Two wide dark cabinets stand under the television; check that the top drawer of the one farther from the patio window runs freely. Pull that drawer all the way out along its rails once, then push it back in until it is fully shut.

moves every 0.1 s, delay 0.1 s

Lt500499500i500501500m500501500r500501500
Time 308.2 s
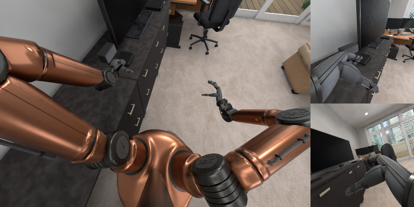C563 R585644353418518554544459580081t513490603i518589604m503590605r489590602e615584272 L460607362555563554565508424081t513510603i518411604m503411605r489410602e433522273

L500502505500498498500t500489501i500512501m500512500r500512500
L501506514501495494500t500488501i500514501r500512500
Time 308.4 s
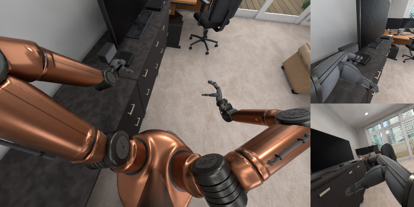C563 R585644353418518554544459580081t513490603i518589604m503590605r489590602e615584272 L460607363555563555566507425080t513507604i518415605m503414605r489413602e433523274

L503513522502492489500t500487500i500512500m500512500r500511500
L506520527502490486500t500494501i500502500m500501500r500506500
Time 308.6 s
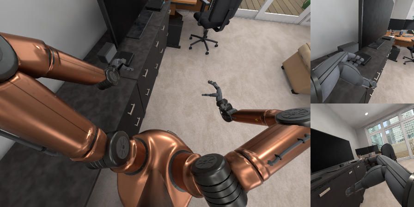C563 R585644353418518554544459580081t513490603i518589604m503590605r489590602e615584272 L460609367556559558569505428065t513500604i518424605m503421605r489421602e433523277

L509526524503487483500t501480499i500510500m500506500r500505500
L512531516503485480500t500492500i500505500m500502500
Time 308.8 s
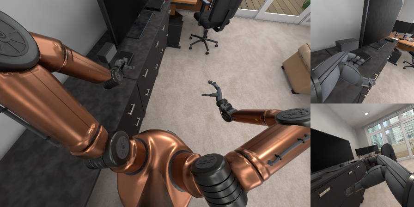C563 R585645353418518554544459580081t513490603i518589604m503590605r489590602e615584272 L462615374558549565577495436054t513492605i518427606m503424605r490425602e433529292

L512533508503484479500t501481497i500511499m500507499
L512532501504483478500t499508500i500496500m500501500
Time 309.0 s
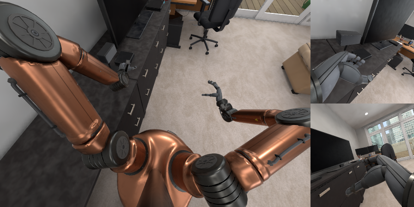C563 R585645353418518554544459580081t513490603i518589604m503590605r489590602e615584272 L465622376557538573582483445041t513484604i518433605m503427605r490427602e435536302

L512531499504483478500i500495500
L512529501503484479500
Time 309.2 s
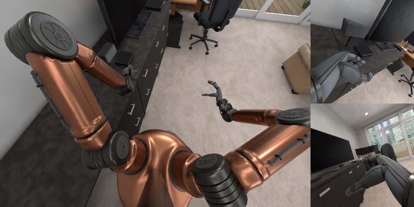C563 R585645353418518554544459580081t513490603i518589604m503590605r489590602e615584272 L467627376554529579584474453043t513485604i518431605m503428605r490427602e435539307

L512528505503484479500
L512529510503483478500
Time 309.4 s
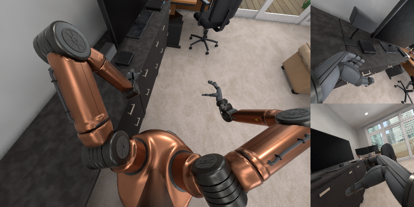C563 R585645353418518554544459580081t513490603i518589604m503590605r489590602e615584272 L469633377547519586584461462052t512492605i518428605m503427605r490427602e437547315

L511530513503483478500
L512530514503484479500
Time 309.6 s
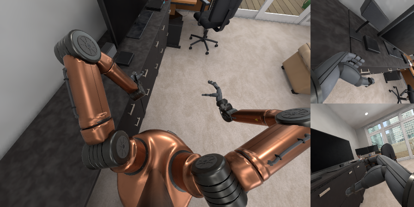C563 R585645353418518554544459580081t513490603i518589604m503590605r489590602e615584272 L471639380538510592581448472053t512493605i518428605m503427605r490427602e439556322

L512529514503484479500
L512529515503484478500
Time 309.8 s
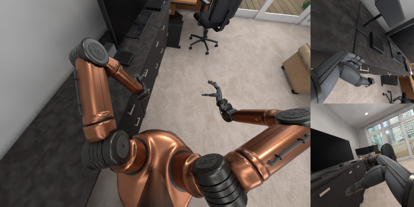C563 R585645353418518554544459580081t513490603i518589604m503590605r489590602e615584272 L474646383528502596574436480053t512493605i518428605m503427605r490427602e441565327

L512529515503484478500
L513529515503484479500
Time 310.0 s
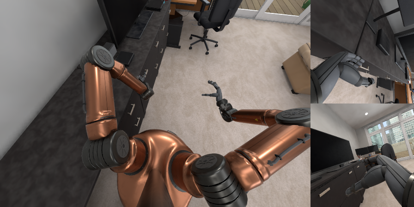C563 R585645353418518554544459580081t513490603i518589604m503590605r489590602e615584272 L477653387512495599561422488053t512493605i518428605m503427605r490427602e444578332

L513528515503484479500
L513528515503484479500
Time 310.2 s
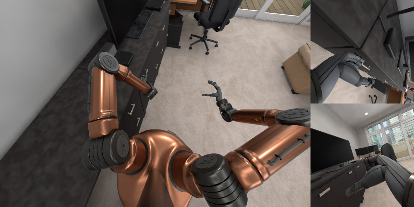C563 R585645353418518554544459580081t513490603i518589604m503590605r489590602e615584272 L479658390502492600552415492053t512493605i518428605m503427605r490427602e445582334

L513528515503484479500
L512528515503484478500
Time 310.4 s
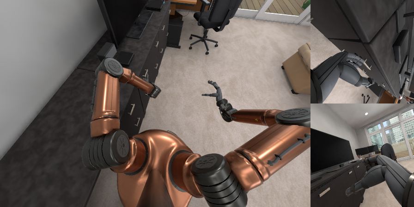C563 R585645353418518554544459580081t513490603i518589604m503590605r489590602e615584272 L482666394484490598535406496053t512493605i518428605m503427605r490427602e448594336

L512528516503484478500
L512527516503484479500
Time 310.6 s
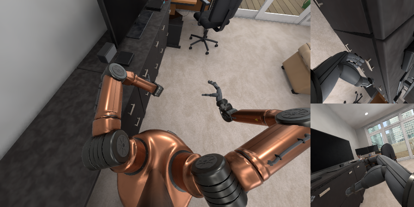C563 R585645353418518554544459580081t513490603i518589604m503590605r489590602e615584272 L483671397474491596523403497053t512493605i518428605m503427605r490427602e449598336

L512525514503486481500
L510521512503488483500
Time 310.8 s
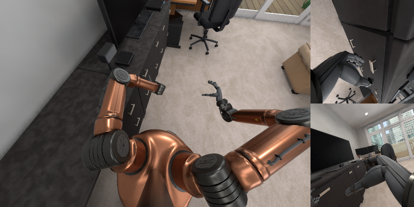C563 R585645353418518554544459580081t513490603i518589604m503590605r489590602e615584272 L485677400461494592508400497053t512493605i518428605m503427605r490427602e452606336

L508516510502491487500
L505511507501494491500
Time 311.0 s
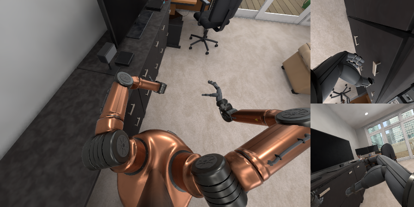C563 R585645353418518554544459580081t513490603i518589604m503590605r489590602e615584272 L487682403452497588496400495053t512493605i518428605m503427605r490427602e455611335

L503506503501497495500
L501502501500499498500
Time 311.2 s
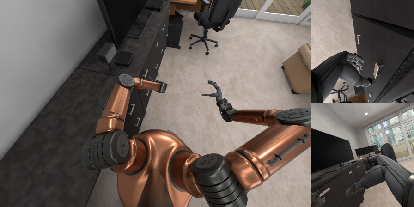C563 R585645353418518554544459580081t513490603i518589604m503590605r489590602e615584272 L488684404449500586490401494053t512493605i518428605m503427605r490427602e457614335

hold
hold
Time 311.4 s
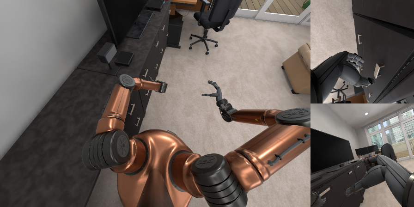C563 R585645353418518554544459580081t513490603i518589604m503590605r489590602e615584272 L488684404449500586490401494053t512493605i518428605m503427605r490427602e457615334

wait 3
L500498500
hold
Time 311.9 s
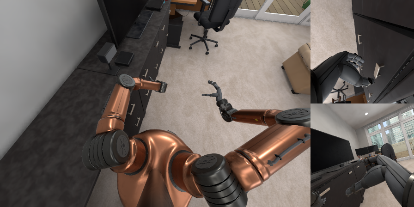C563 R585645353418518554544459580081t513490603i518589604m503590605r489590602e615584272 L488684404449500586490401494053t512493605i518428605m503427605r490427602e457615334

hold
L498501501t501499500i500502500m500501500r500501500
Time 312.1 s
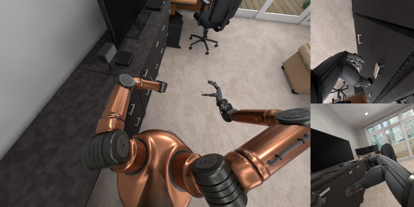C563 R585645353418518554544459580081t513490603i518589604m503590605r489590602e615584272 L488684404449500586490401494053t512493605i518428605m503427605r490427602e457614334

L488506511t501495500i500505500m500505500r500505500
L478511521i500505500
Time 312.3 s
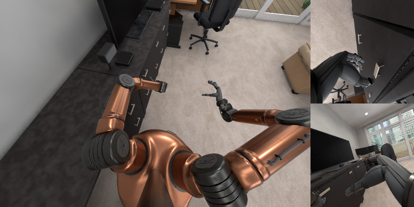C563 R585645353418518554544459580081t513490603i518589604m503590605r489590602e615584272 L487684405449500586490401494052t512493605i518429605m503428605r490427602e457615334

L475510527t500495500i500505500m500505500r500505500
L477507528t500496500i500505500m500505500r500505500
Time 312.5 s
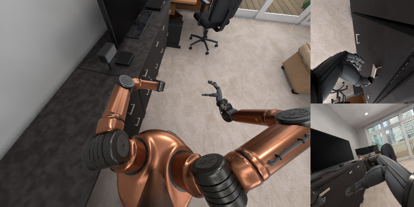C563 R585645353418518554544459580081t513490603i518589604m503590605r489590602e615584272 L483686409448500586490401494046t513490605i518432605m503431605r490431602e456616334

L483504522t500496500i500505500m500505500r500505500
L489501515t500496500i500505500m500505500r500505500
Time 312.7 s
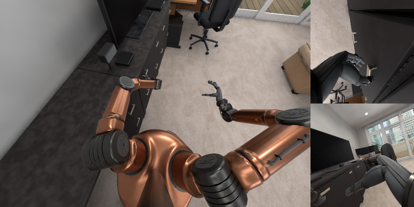C563 R585645353418518554544459580081t513490603i518589604m503590605r489590602e615584272 L477688417448500586490401494039t513487605i518435605m503434605r490434602e457619333

L494500509t500496500i500505500m500505500r500505500
L497500505t500496500i500505500m500505500r500505500
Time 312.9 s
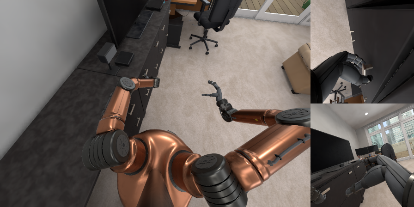C563 R585645353418518554544459580081t513490603i518589604m503590605r489590602e615584272 L475688419448500586490401494034t513485605i518439605m503438605r490437602e457620333

Lt500496500i500505500m500505500r500505500
Lt500496500i500505500m500505500r500505500
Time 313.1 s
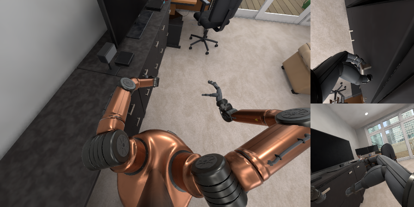C563 R585645353418518554544459580081t513490603i518589604m503590605r489590602e615584272 L475689420449500586490401494030t513483605i518441605m504440605r490439602e457620333

Lt500495500i500505500m500501500r500505500
Lt500495500i500505500m500500499r500505500
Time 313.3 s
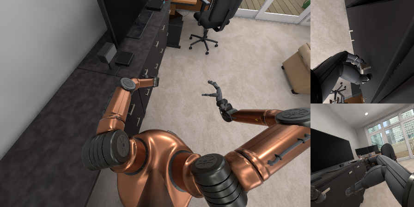C563 R585645353418518554544459580081t513490603i518589604m503590605r489590602e615584272 L475689420449500586490401494025t513481605i518444605m504441606r490443602e457620333

Lt499495500i500505500r500505500
Lt499495500i500505500r500501500
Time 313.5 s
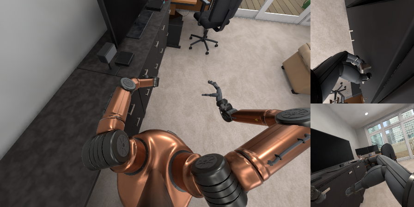C563 R585645353418518554544459580081t513490603i518589604m503590605r489590602e615584272 L475689420449500586490401494021t513478605i518447605m504441606r489444603e457620333

Lt500495500i500505500r500500499
Lt500495500i500506500
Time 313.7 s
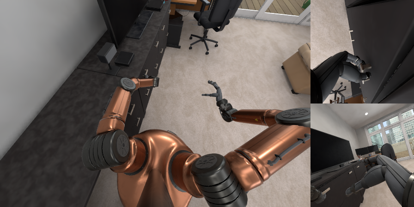C563 R585645353418518554544459580081t513490603i518589604m503590605r489590602e615584272 L475689420449501586490401494017t512475605i518450605m504441605r489445603e457620333

Lt500495499i500501499
Lt500495500
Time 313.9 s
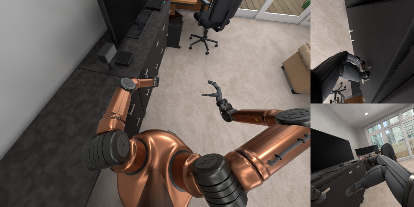C563 R585645353418518554544459580081t513490603i518589604m503590605r489590602e615584272 L475689420449500586490401494013t513471605i518451607m504441605r489444602e457620333

Lt500497500i500500499
Lt501487495i499512497m500504499r500502499
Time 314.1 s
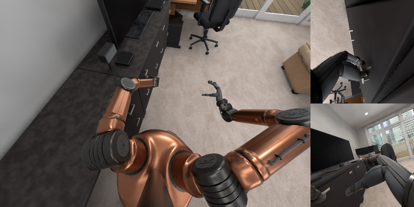C563 R585645353418518554544459580081t513490603i518589604m503590605r489590602e615584272 L475689420449500586490401494011t513469605i518450605m504441605r489444602e457620333

Lt503474486i499520492m500509497r501505499
Li499520492m500509497
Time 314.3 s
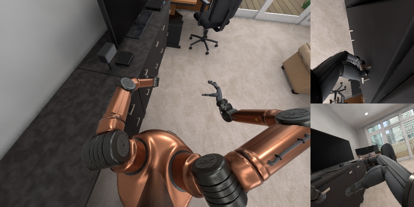C563 R585645353418518554544459580081t513490603i518589604m503590605r489590602e615584272 L475689420449500586490401494010t513468604i518451606m504441605r489443602e457620333

Lt503476487i500519491m500509497r501506498
R500499499 Lt504473485i501520491m500509497r501507498
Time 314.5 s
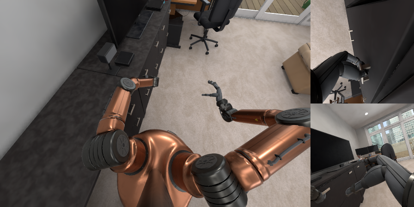C563 R585645353418518554544459580081t513490603i518589604m503590605r489590602e615584272 L475689420449501586490401495004t513465603i515454605m503443604r489444602e457620333

Lt505468479i501522488r501505499
L506499498
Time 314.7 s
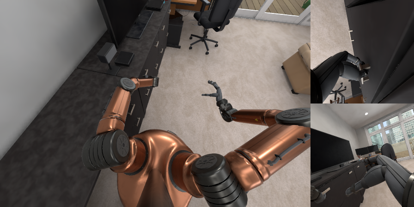C563 R585645353418518554544459580081t513490603i518589604m503590605r489590602e615584272 L474689420449501586490401495003t513465603i517454605m503444604r489444602e457620333

L511499496t504469480
L519499494r500505499
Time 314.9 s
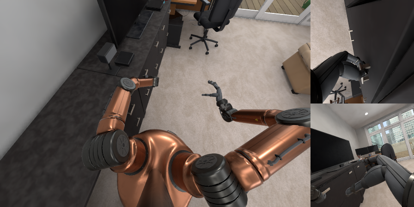C563 R585644353418518554544459580081t513490603i518589604m503590605r489590602e615584272 L475689420449501586490401495003t514464602i517455604m503443604r489443602e458620333

L525499492
L530499491
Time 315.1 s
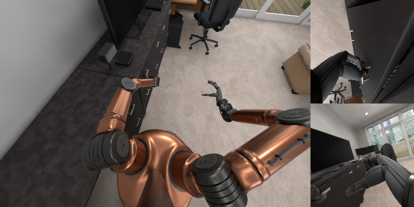C563 R585644353418518554544459580081t513490603i518589604m503590605r489590602e616584272 L478689420449501586490401495003t514464602i517455604m503443605r489443602e461620333

L531499491
L528499492
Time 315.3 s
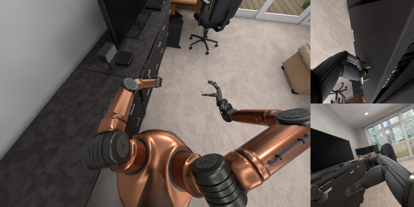C563 R585644353418518554544459580081t513490603i518589604m503590605r489590602e615584272 L484689418449501586490401495002t514464602i517455604m503443605r489443601e464621333

L523499493
L516500495
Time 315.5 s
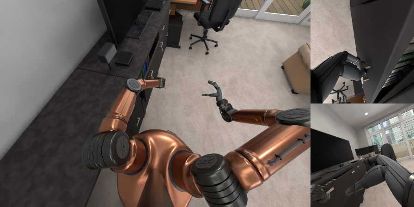C563 R585644353418518554544459580081t513490603i518589604m503590605r489590602e615584272 L488689417449501586490401495002t513464602i517455604m503444604r489443601e466621332

L511500496
L505499498
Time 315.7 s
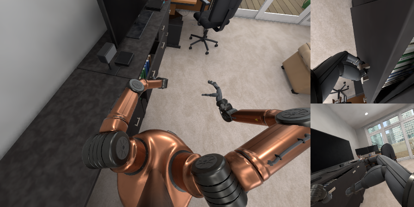C563 R584644353418518554544459580081t513490603i518589604m503590605r489590602e615584272 L493689416449501586490401495002t513464602i517455604m503444604r489443601e470622332

hold
hold
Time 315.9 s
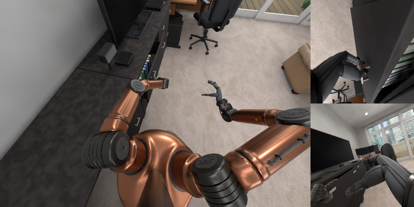C563 R584644353418518554544459580081t513490603i518589604m503590605r489590602e615584272 L494689416449501586490401495001t513463602i517455604m503444604r489443601e471622332

L502500499t503477487i499517492m500507497r501503500
L503500498t501492496i500506498m500502499r500501500
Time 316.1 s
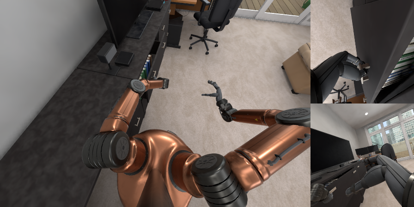C563 R584644353418518554544459580081t513490603i518589604m503590605r489590602e615584272 L494689416449501586490401495001t513463602i517455604m503444604r489443601e471622332

Lt500501500i499499500m500499500r500499500
Lt499503500i499497500m500497500r500496500
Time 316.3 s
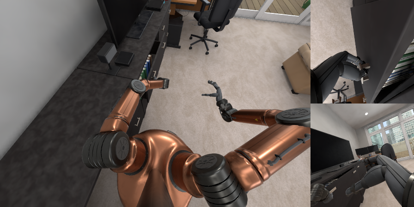C563 R584644353418518554544459580081t513490603i518589604m503590605r489590602e615584272 L494689416449501586490401495005t514466602i517453605m504443605r489443601e471622331

Lt500504500i499496500m500495500r500494500
L503499498t499521502i500480500m500483500r500482500
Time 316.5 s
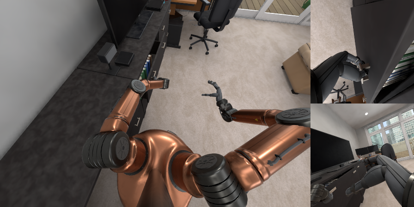C563 R584644353418518554544459580081t513490603i518589604m503590605r489590602e615584272 L494689416449500586490401494010t513468602i517451605m504440605r489439601e471622332

L503499497t499531501i500472499m500479500r501484501
L503499496500500499500t499524501i501480500m500488500r501490500
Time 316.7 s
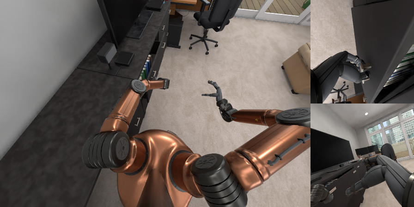C563 R584644353418518554544459580081t513490603i518589604m503590605r489590602e615584272 L495689415449500586490401494029t513478604i517440605m504432605r489431602e471622332

L505497491498499496500t500511500i501493500m499500500r501500500
L508495486496497493500t500501500m500505500
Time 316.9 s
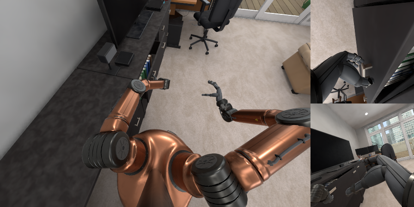C563 R584644353418518554544459580081t513490603i518589604m503590605r489590602e615584272 L496688413448503586487401495057t512495604i518426605m503424605r490425602e470621332

L509492482494496490500
L509489479492495486500
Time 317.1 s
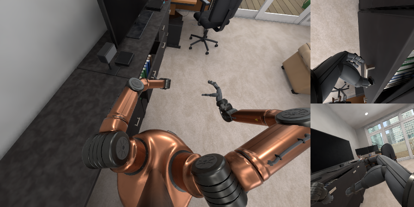C563 R584644353418518554544459580081t513490603i518589604m503590605r489590602e615584272 L497687410447508584482402498055t513495604i518427605m503427605r490427602e469620333

L506485478489494483500
L502482479488494482500
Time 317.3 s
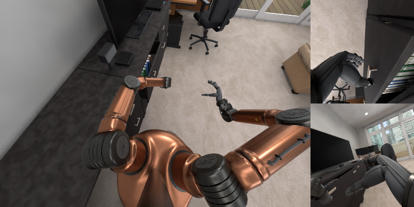C563 R584644353418518554544459580081t513490603i518589604m503590605r489590602e615584272 L500684404445524580468406506054t512494604i518428605m504428605r490427602e461614335

L497481482488494481500
L492481485488493481500
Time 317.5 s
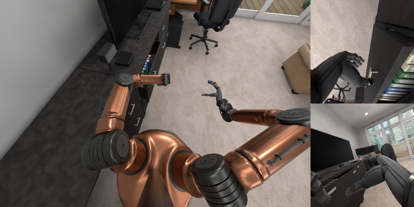C563 R584644353418518554544459580081t513490603i518589604m503590605r489590602e615584272 L500682401446535576458410511054t512494604i518428605m504428605r490427602e457612335

L488482489488493481500
L485484492488494481500
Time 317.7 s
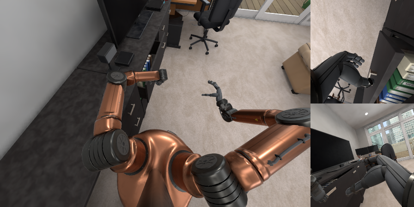C563 R584644353418518554544459580081t513490603i518589604m503590605r489590602e615584272 L498678397448549570445418516054t512494604i518428605m504428605r490427602e449609335

L482486494488494481500
L481488496488493481500
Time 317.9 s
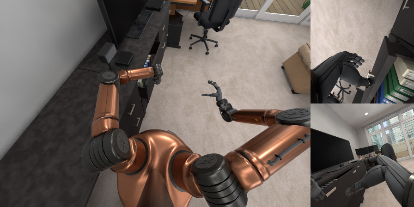C563 R584644353418518554544459580081t513490603i518589604m503590605r489590602e615584272 L493675395455566560430432521054t512494604i518428605m504428605r490427602e437607333

L480492499488493481500
L480496501488493481500e475513488
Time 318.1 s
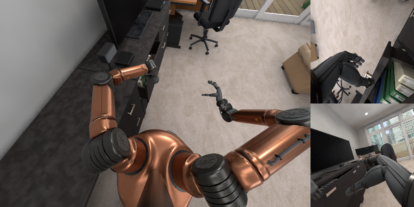C563 R584644353418518554544459580081t513490603i518589604m503590605r489590602e615584272 L489673394462577552420445523054t512494604i518428605m504428605r490427602e431608330

L481501502489493481500
L483506502489494482500
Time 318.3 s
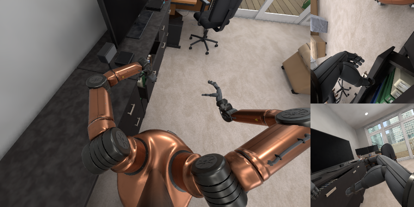C563 R584644353418518554544459580081t513490603i518589604m503590605r489590602e615584272 L487673394469584545413456523054t512494604i518428605m504428605r490427602e428610329

L487512502492496488500
L491517501496498493500
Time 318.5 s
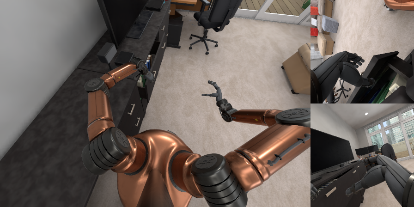C563 R585645353418518554544459580081t513490603i518589604m503590605r489590602e615584272 L483675395479591537408469523054t512494604i518428605m504428605r490427602e425614327

L495517500498499497500
L497513500
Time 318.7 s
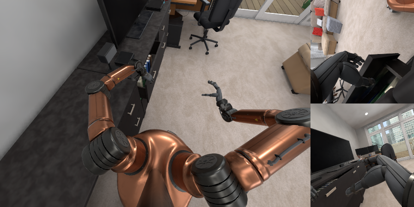C563 R584645353418518554544459580081t513490603i518589604m503590605r489590602e615584272 L482679395482592534406473522054t512494604i518428605m504428605r490427602e424617325

L500507500
hold
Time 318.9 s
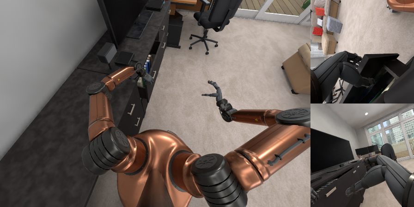C563 R584645353418518554544459580081t513490603i518589604m503590605r489590602e615584272 L482682395482592534406474522054t512494604i518428605m504428605r490427602e425619325

hold
hold
L504499499
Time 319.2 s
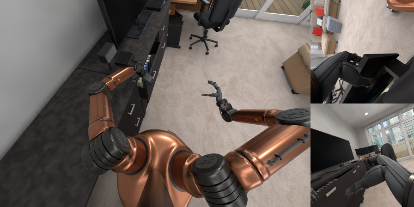C563 R584645353418518554544459580081t513490603i518589604m503590605r489590602e615584272 L482682395482592534406473522054t512494604i518428605m504428605r490427602e425619325

L508499498
L509499497
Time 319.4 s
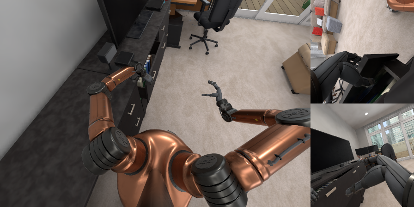C563 R584645353418518554544459580081t513490603i518589604m503590605r489590602e615584272 L483682394482592534406473522054t512494604i518428605m504428605r490427602e426619326

L509500497
L514500497
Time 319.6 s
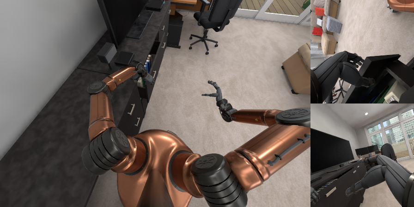C563 R584645353418518554544459580081t513490603i518589604m503590605r489590602e615584272 L484682394482592534406473522054t512494604i518428605m504428605r490427602e426619326

L521500495
L529499493501500500500
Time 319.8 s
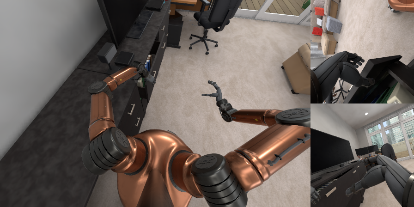C563 R585645353418518554544459580081t513490603i518589604m503590605r489590602e615584272 L487682393482592534406473522054t512494604i518428605m504428605r490427602e427619326

L539499489501501499500e515504505
L548499486502502498500t499491501e520506507
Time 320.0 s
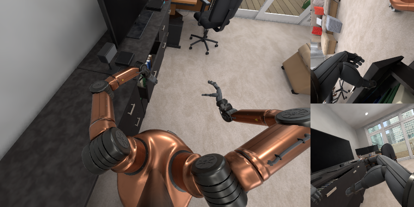C563 R585644353418518554544459580081t513490603i518589604m503590605r489590602e616584272 L494682392481592535406473521061t513502604i518428605m504428605r490427602e431619328

L553499486503501499500t499489501e524503508
L552500487503501500500t500488501
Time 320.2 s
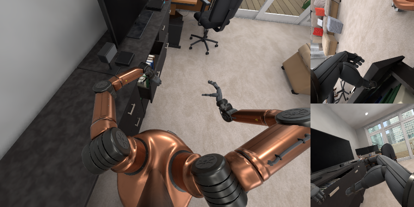C563 R585644353418518554544459580081t513490603i518589604m503590605r489590602e615584272 L501682390483592536406474522061t513501604i518428605m504428605r490427602e433620328

L548500487502501499500t500488500
L546500488503501499500t500489500
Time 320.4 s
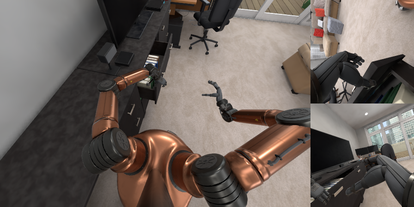C563 R585644353418518554544459580081t513490603i518589604m503590605r489590602e615584272 L514681387483591538406473522056t513496605i518428605m504428605r490427602e441619331

L546500488503501499500
L546500488503501499500t500494500
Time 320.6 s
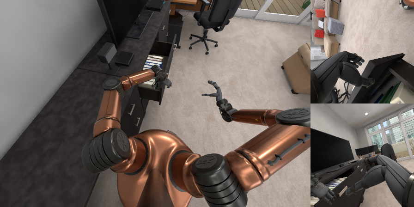C563 R584644353418518554544459580081t513490603i518589604m503590605r489590602e615584272 L521682385484590540406473522052t513492604i518428605m504428605r490427602e444619332

L546500488
L547500487502501499500e535504501
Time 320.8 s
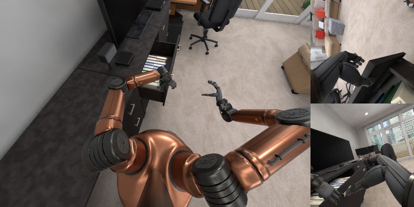C563 R584644353418518554544459580081t513490603i518589604m503590605r489590602e615584272 L534682382484589542406473522052t513493604i518428605m504428605r490427602e455619333

L547500487503501499500t500494500
L544500488503501499500t500494500
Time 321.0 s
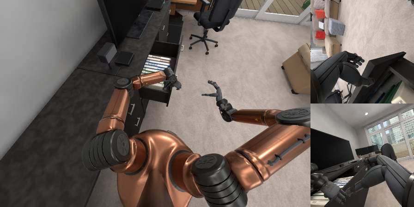C563 R584644353418518554544459580081t513490603i518589604m503590605r489590602e615584272 L543682379485589544406473522053t512493604i518428605m504428605r490427602e462620333

L540500490502501499500
L533500492
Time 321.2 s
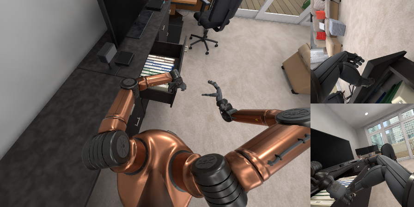C563 R584644353418518554544459580081t513490603i518589604m503590605r489590602e615583272 L553682377486588545406473522051t512492604i518428605m504428605r490427602e470620333

L527500493501500500500t500497500
L520499495t500500501
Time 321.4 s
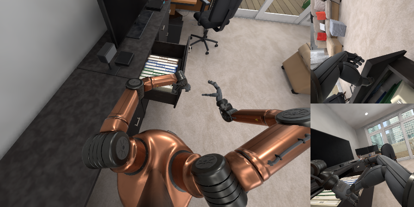C563 R584644353418518554544459580081t513490603i518589604m503590605r489590602e615583272 L558682376486588546406474522049t512490604i518428605m504428605r490427602e473620332

L514499496t500504500
L509499498t500505500
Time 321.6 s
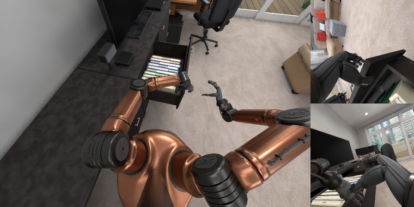C563 R584644353418518554544459580081t513490603i518589604m503590605r489590602e615583272 L563682374486588546406473522048t512489605i518428605m504428605r490427602e477619331

L508499498
L508499498
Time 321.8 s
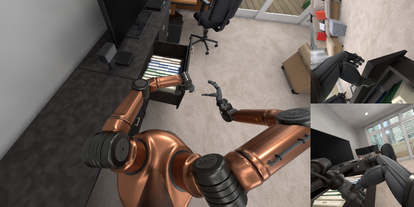C563 R584644353418518554544459580081t513490603i518589604m503590605r489590602e615583272 L565682374486588546406473522055t513495604i518428605m504428605r490427602e479619331

L507499497
Lt499493500
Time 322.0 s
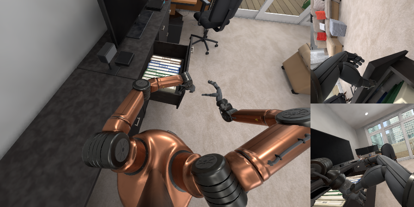C563 R585644353418518554544459580081t513490603i518589604m503590605r489590602e615584272 L566682374486588546406473522060t514500604i518428605m504428605r490427602e481619331

Lt498491500
Lt498490500
Lt498489500
L504498498t498496501i500493500m500492500r500492500
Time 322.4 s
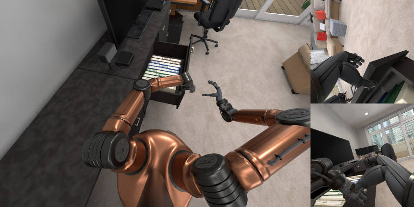C563 R585644353418518554544459580081t513490603i518589604m503590605r489590602e615583272 L566682374486588546406473522059t514499604i518428605m504428605r490427602e481619331

L498496499t498507500i500486499m500483500r500483500
L490494501t497509500i500487500
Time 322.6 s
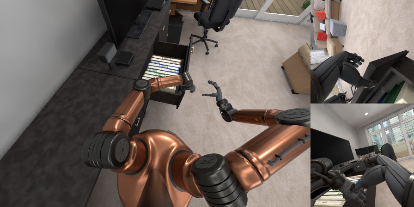C563 R585644353418518554544459580081t513490603i518589604m503590605r489590602e615584272 L566681374486588546406474522069t512502604i518420605m504420606r490419602e480619331

L481494504501500503500t499509499
L477493506502500506500t501505499i500496499m500497500
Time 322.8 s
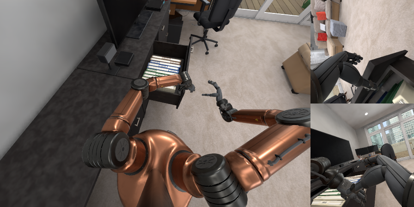C563 R584644353418518554544459580081t513490603i518589604m503590605r489590602e615584272 L562680375485587547407472522081t511508604i518413605m504411605r490411602e476618332

R500500500 L479492505503501511500
L482490504504501515500t501501500
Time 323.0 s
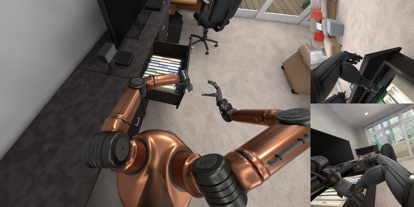C563 R584644353418518554544459580081t513490603i518589604m503590605r489590602e615584272 L557678376479585549409465522081t512510603i518412604m503410605r490410602e475615333

L483489504505501516500
L481490505505501517500e506488500
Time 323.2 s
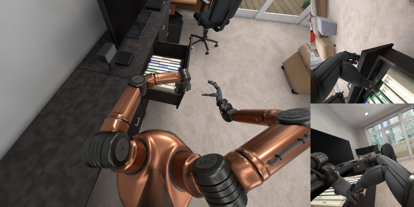C563 R585644353418518554544459580081t513490603i518589604m503590605r489590602e615584272 L554676377472581551413456521081t512510603i518411604m503410605r490410602e475613333

R499499500 L474491506505501517500
L465493509505500517500i500507503
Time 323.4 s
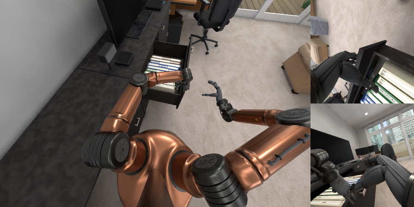C563 R585645353418518554544459580081t513490603i518589604m503590605r489590602e615584272 L550674377463575555419445521081t512511603i517403601m503405604r490409602e477611333

L457494511505500518500i501512505m501508502
L453495512505500518500i502515506m501511502
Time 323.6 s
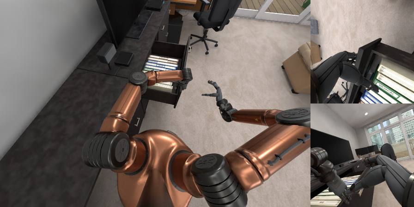C563 R584644353418518554544459580081t513490603i518589604m503590605r489590602e615584272 L540672380453566559429432518081t512511603i516401600m502403604r489409602e475607334

L454496512505500518500i502516506m502511502r500502501
L458496510505501518500i501516506m501510502
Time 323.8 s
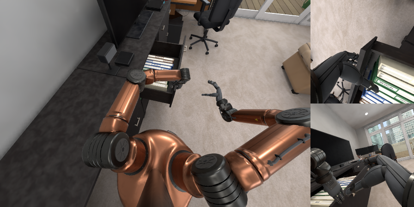C563 R584644353418518554544459580081t513490603i518589604m503590605r489590602e615584272 L531671382445557561438423515081t512511603i518407602m503410605r490410602e473605335

L461497509505501517500i501513504m501506501r500500501
L463498509505501517500m500498500r500499500
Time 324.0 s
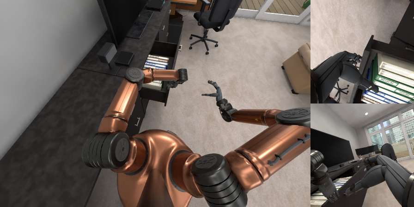C563 R585644353418518554544459580081t513490603i518589604m503590605r489590602e615584272 L522670385439547564449415513081t512510603i518416606m504415606r490410603e471603336

L463499509505501517500m500496499
L464499508505501517500i500502500m499496499
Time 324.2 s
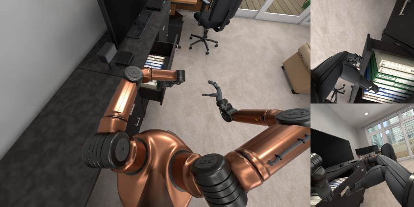C563 R585644353418518554544459580081t513490603i518589604m503590605r489590602e615584272 L514670387434536566460409510081t512510603i518417606m504413606r490410602e470602336

L463500508505501517500i500500499
L462500508505501515500i500500499m500499500e489501501
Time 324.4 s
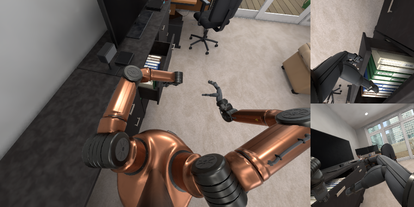C563 R585644353418518554544459580081t513490603i518589604m503590605r489590602e615584272 L506669388431525568472404507081t512510603i517415605m503411605r490410602e468601336

L458501510503500510500i501502500
L455501511i501506502
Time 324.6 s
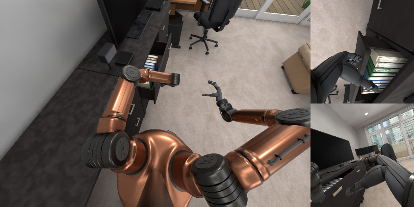C563 R584645353418518554544459580081t513490603i518589604m503590605r489590602e615584272 L500669390430519569478403504081t512510603i517414604m503411605r490409602e467602336

L453500511i502508503
L453500511i502509503
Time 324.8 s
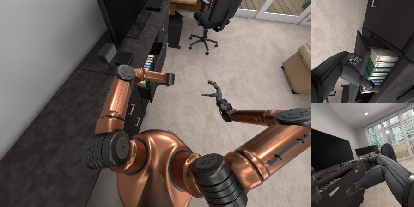C563 R584645353418518554544459580081t513490603i518589604m503590605r489590602e615584272 L488669393429518568480402504081t512510603i516415605m504411605r490409602e457600336

L456500510i502507502
L460500510i502507501
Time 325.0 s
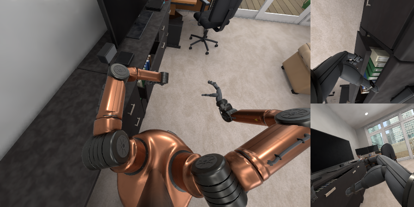C563 R584645353418518554544459580081t513490603i518589604m503590605r489590602e615584272 L481670394429518568480402504081t512510603i517416606m504411605r490409602e453599336

L466500508i502505501
L473499506
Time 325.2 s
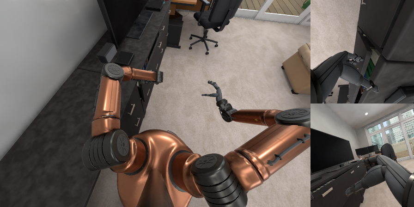C563 R585645353418518554544459580081t513490603i518589604m503590605r489590602e615584272 L471670397429517568480402504081t512510603i518421607m504411605r490409602e445597335

L481499505i500496500
L487500503i499490498
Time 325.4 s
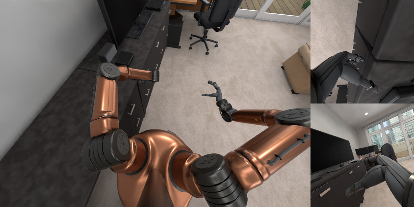C563 R585645353418518554544459580081t513490603i518589604m503590605r489590602e615584272 L467669398429517568480402504081t512511603i519422607m504411605r490409602e443597335

L490500502i499490497
L491500502i500493498
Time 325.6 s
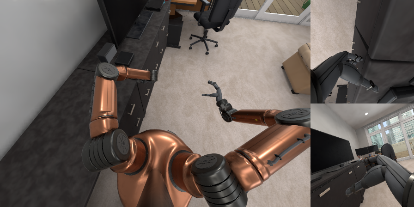C563 R585645353418518554544459580081t513490603i518589604m503590605r489590602e615584272 L465669399429518569480402504081t512510603i517413605m504411605r490409602e440596334

L492500502i501496498
L491501502i502496499
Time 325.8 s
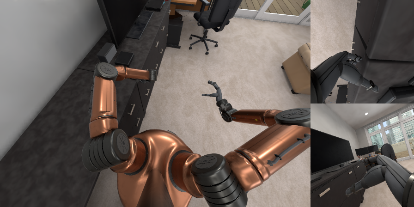C563 R585645353418518554544459580081t513490603i518589604m503590605r489590602e615584272 L464669399430518569479402504081t512510603i516412604m504411605r490409602e440596334

hold
hold
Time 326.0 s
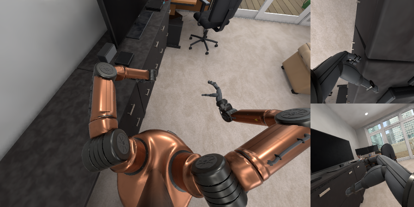C563 R584645353418518554544459580081t513490603i518589604m503590605r489590602e615584272 L463669399430518569479402504081t512511603i515409603m504411605r490409602e439596334

hold
Li504502501
L496501501i504503501
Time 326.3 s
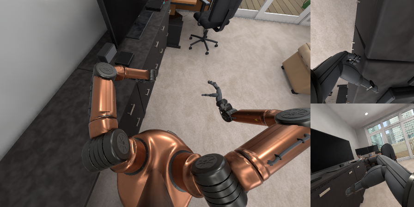C563 R584645353418518554544459580081t513490603i518589604m503590605r489590602e615584272 L463669399430519569478402504081t512511603i515407603m503410605r490409602e439595334

L503501499i505504502
L513500495
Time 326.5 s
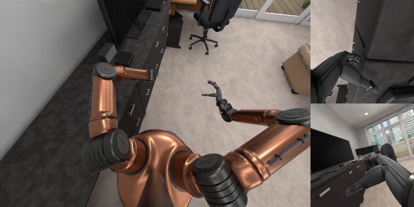C563 R584645353418518554544459580081t513490603i518589604m503590605r489590602e615584272 L464669399429518568479402504081t512510603i516408603m503410605r490409602e440596334

L525497489i505504502
L534493484i500502501e519502504
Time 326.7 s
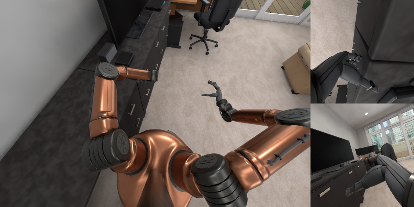C563 R585645353418518554544459580081t513490603i518589604m503590605r489590602e615584272 L469669396429518568480402504081t512510603i520411604m504411605r490409602e443596335

L538489478i498500500e518500503
R499499500 L538487474
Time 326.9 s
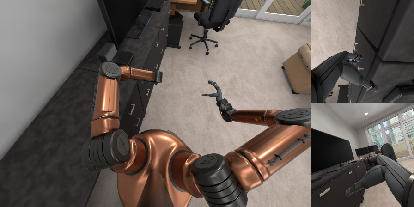C563 R585644353418518554544459580081t513490603i518589604m503590605r489590602e615584272 L475667393429517568480402504081t512510603i520412605m504411605r490409602e445596335

R499499500 L532486474
L525487477
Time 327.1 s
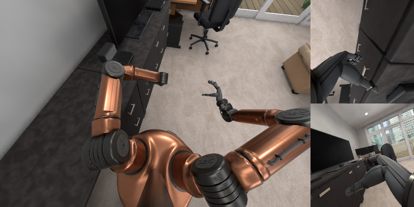C563 R584644353418518554544459580081t513490603i518589604m503590605r489590602e615583272 L485663386429517569480402504081t512510603i518411604m504411605r490409602e451594336

L518490483
L512493489
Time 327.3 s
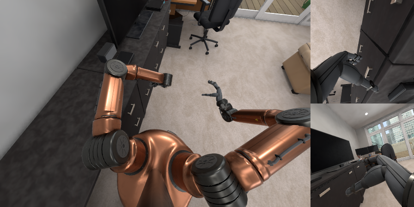C563 R584644353418518554544459580081t513490603i518589604m503590605r489590602e615584272 L489661382429517569480402504081t512510603i518411604m504411605r490409602e453593336

L505496494
hold
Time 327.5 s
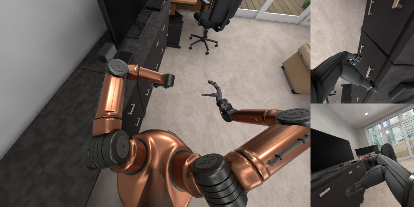C563 R584644353418518554544459580081t513490603i518589604m503590605r489590602e615584272 L490660381429517568480402504081t512510603i518411604m504411605r490409602e454592336

hold
L500500500
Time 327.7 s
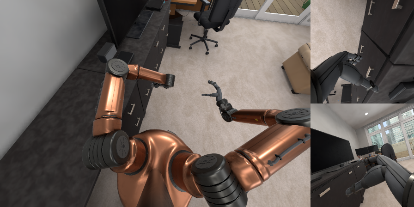C563 R584644353418518554544459580081t513490603i518589604m503590605r489590602e615584272 L490660381429517568480402504081t512510603i518411604m504411605r490409602e454592336

hold
hold
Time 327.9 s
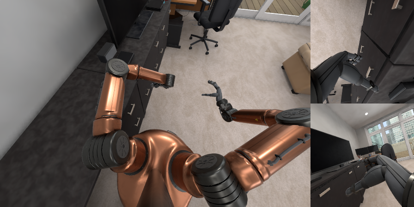C563 R584644353418518554544459580081t513490603i518589604m503590605r489590602e615584272 L490660381429517568480402504081t512510603i518411604m504411605r490409602e454592336

hold
hold
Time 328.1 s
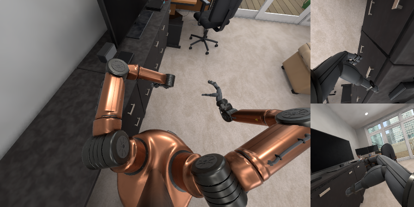C563 R584644353418518554544459580081t513490603i518589604m503590605r489590602e615584272 L490660381429517568480402504081t512510603i518411604m504411605r490409602e454592336

hold
hold
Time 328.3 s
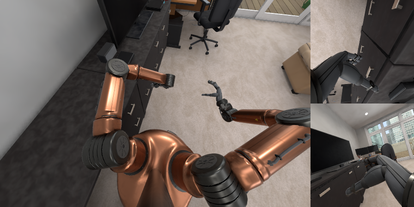C563 R584644353418518554544459580081t513490603i518589604m503590605r489590602e615584272 L490660381429517568480402504081t512510603i518411604m504411605r490409602e454592336

done
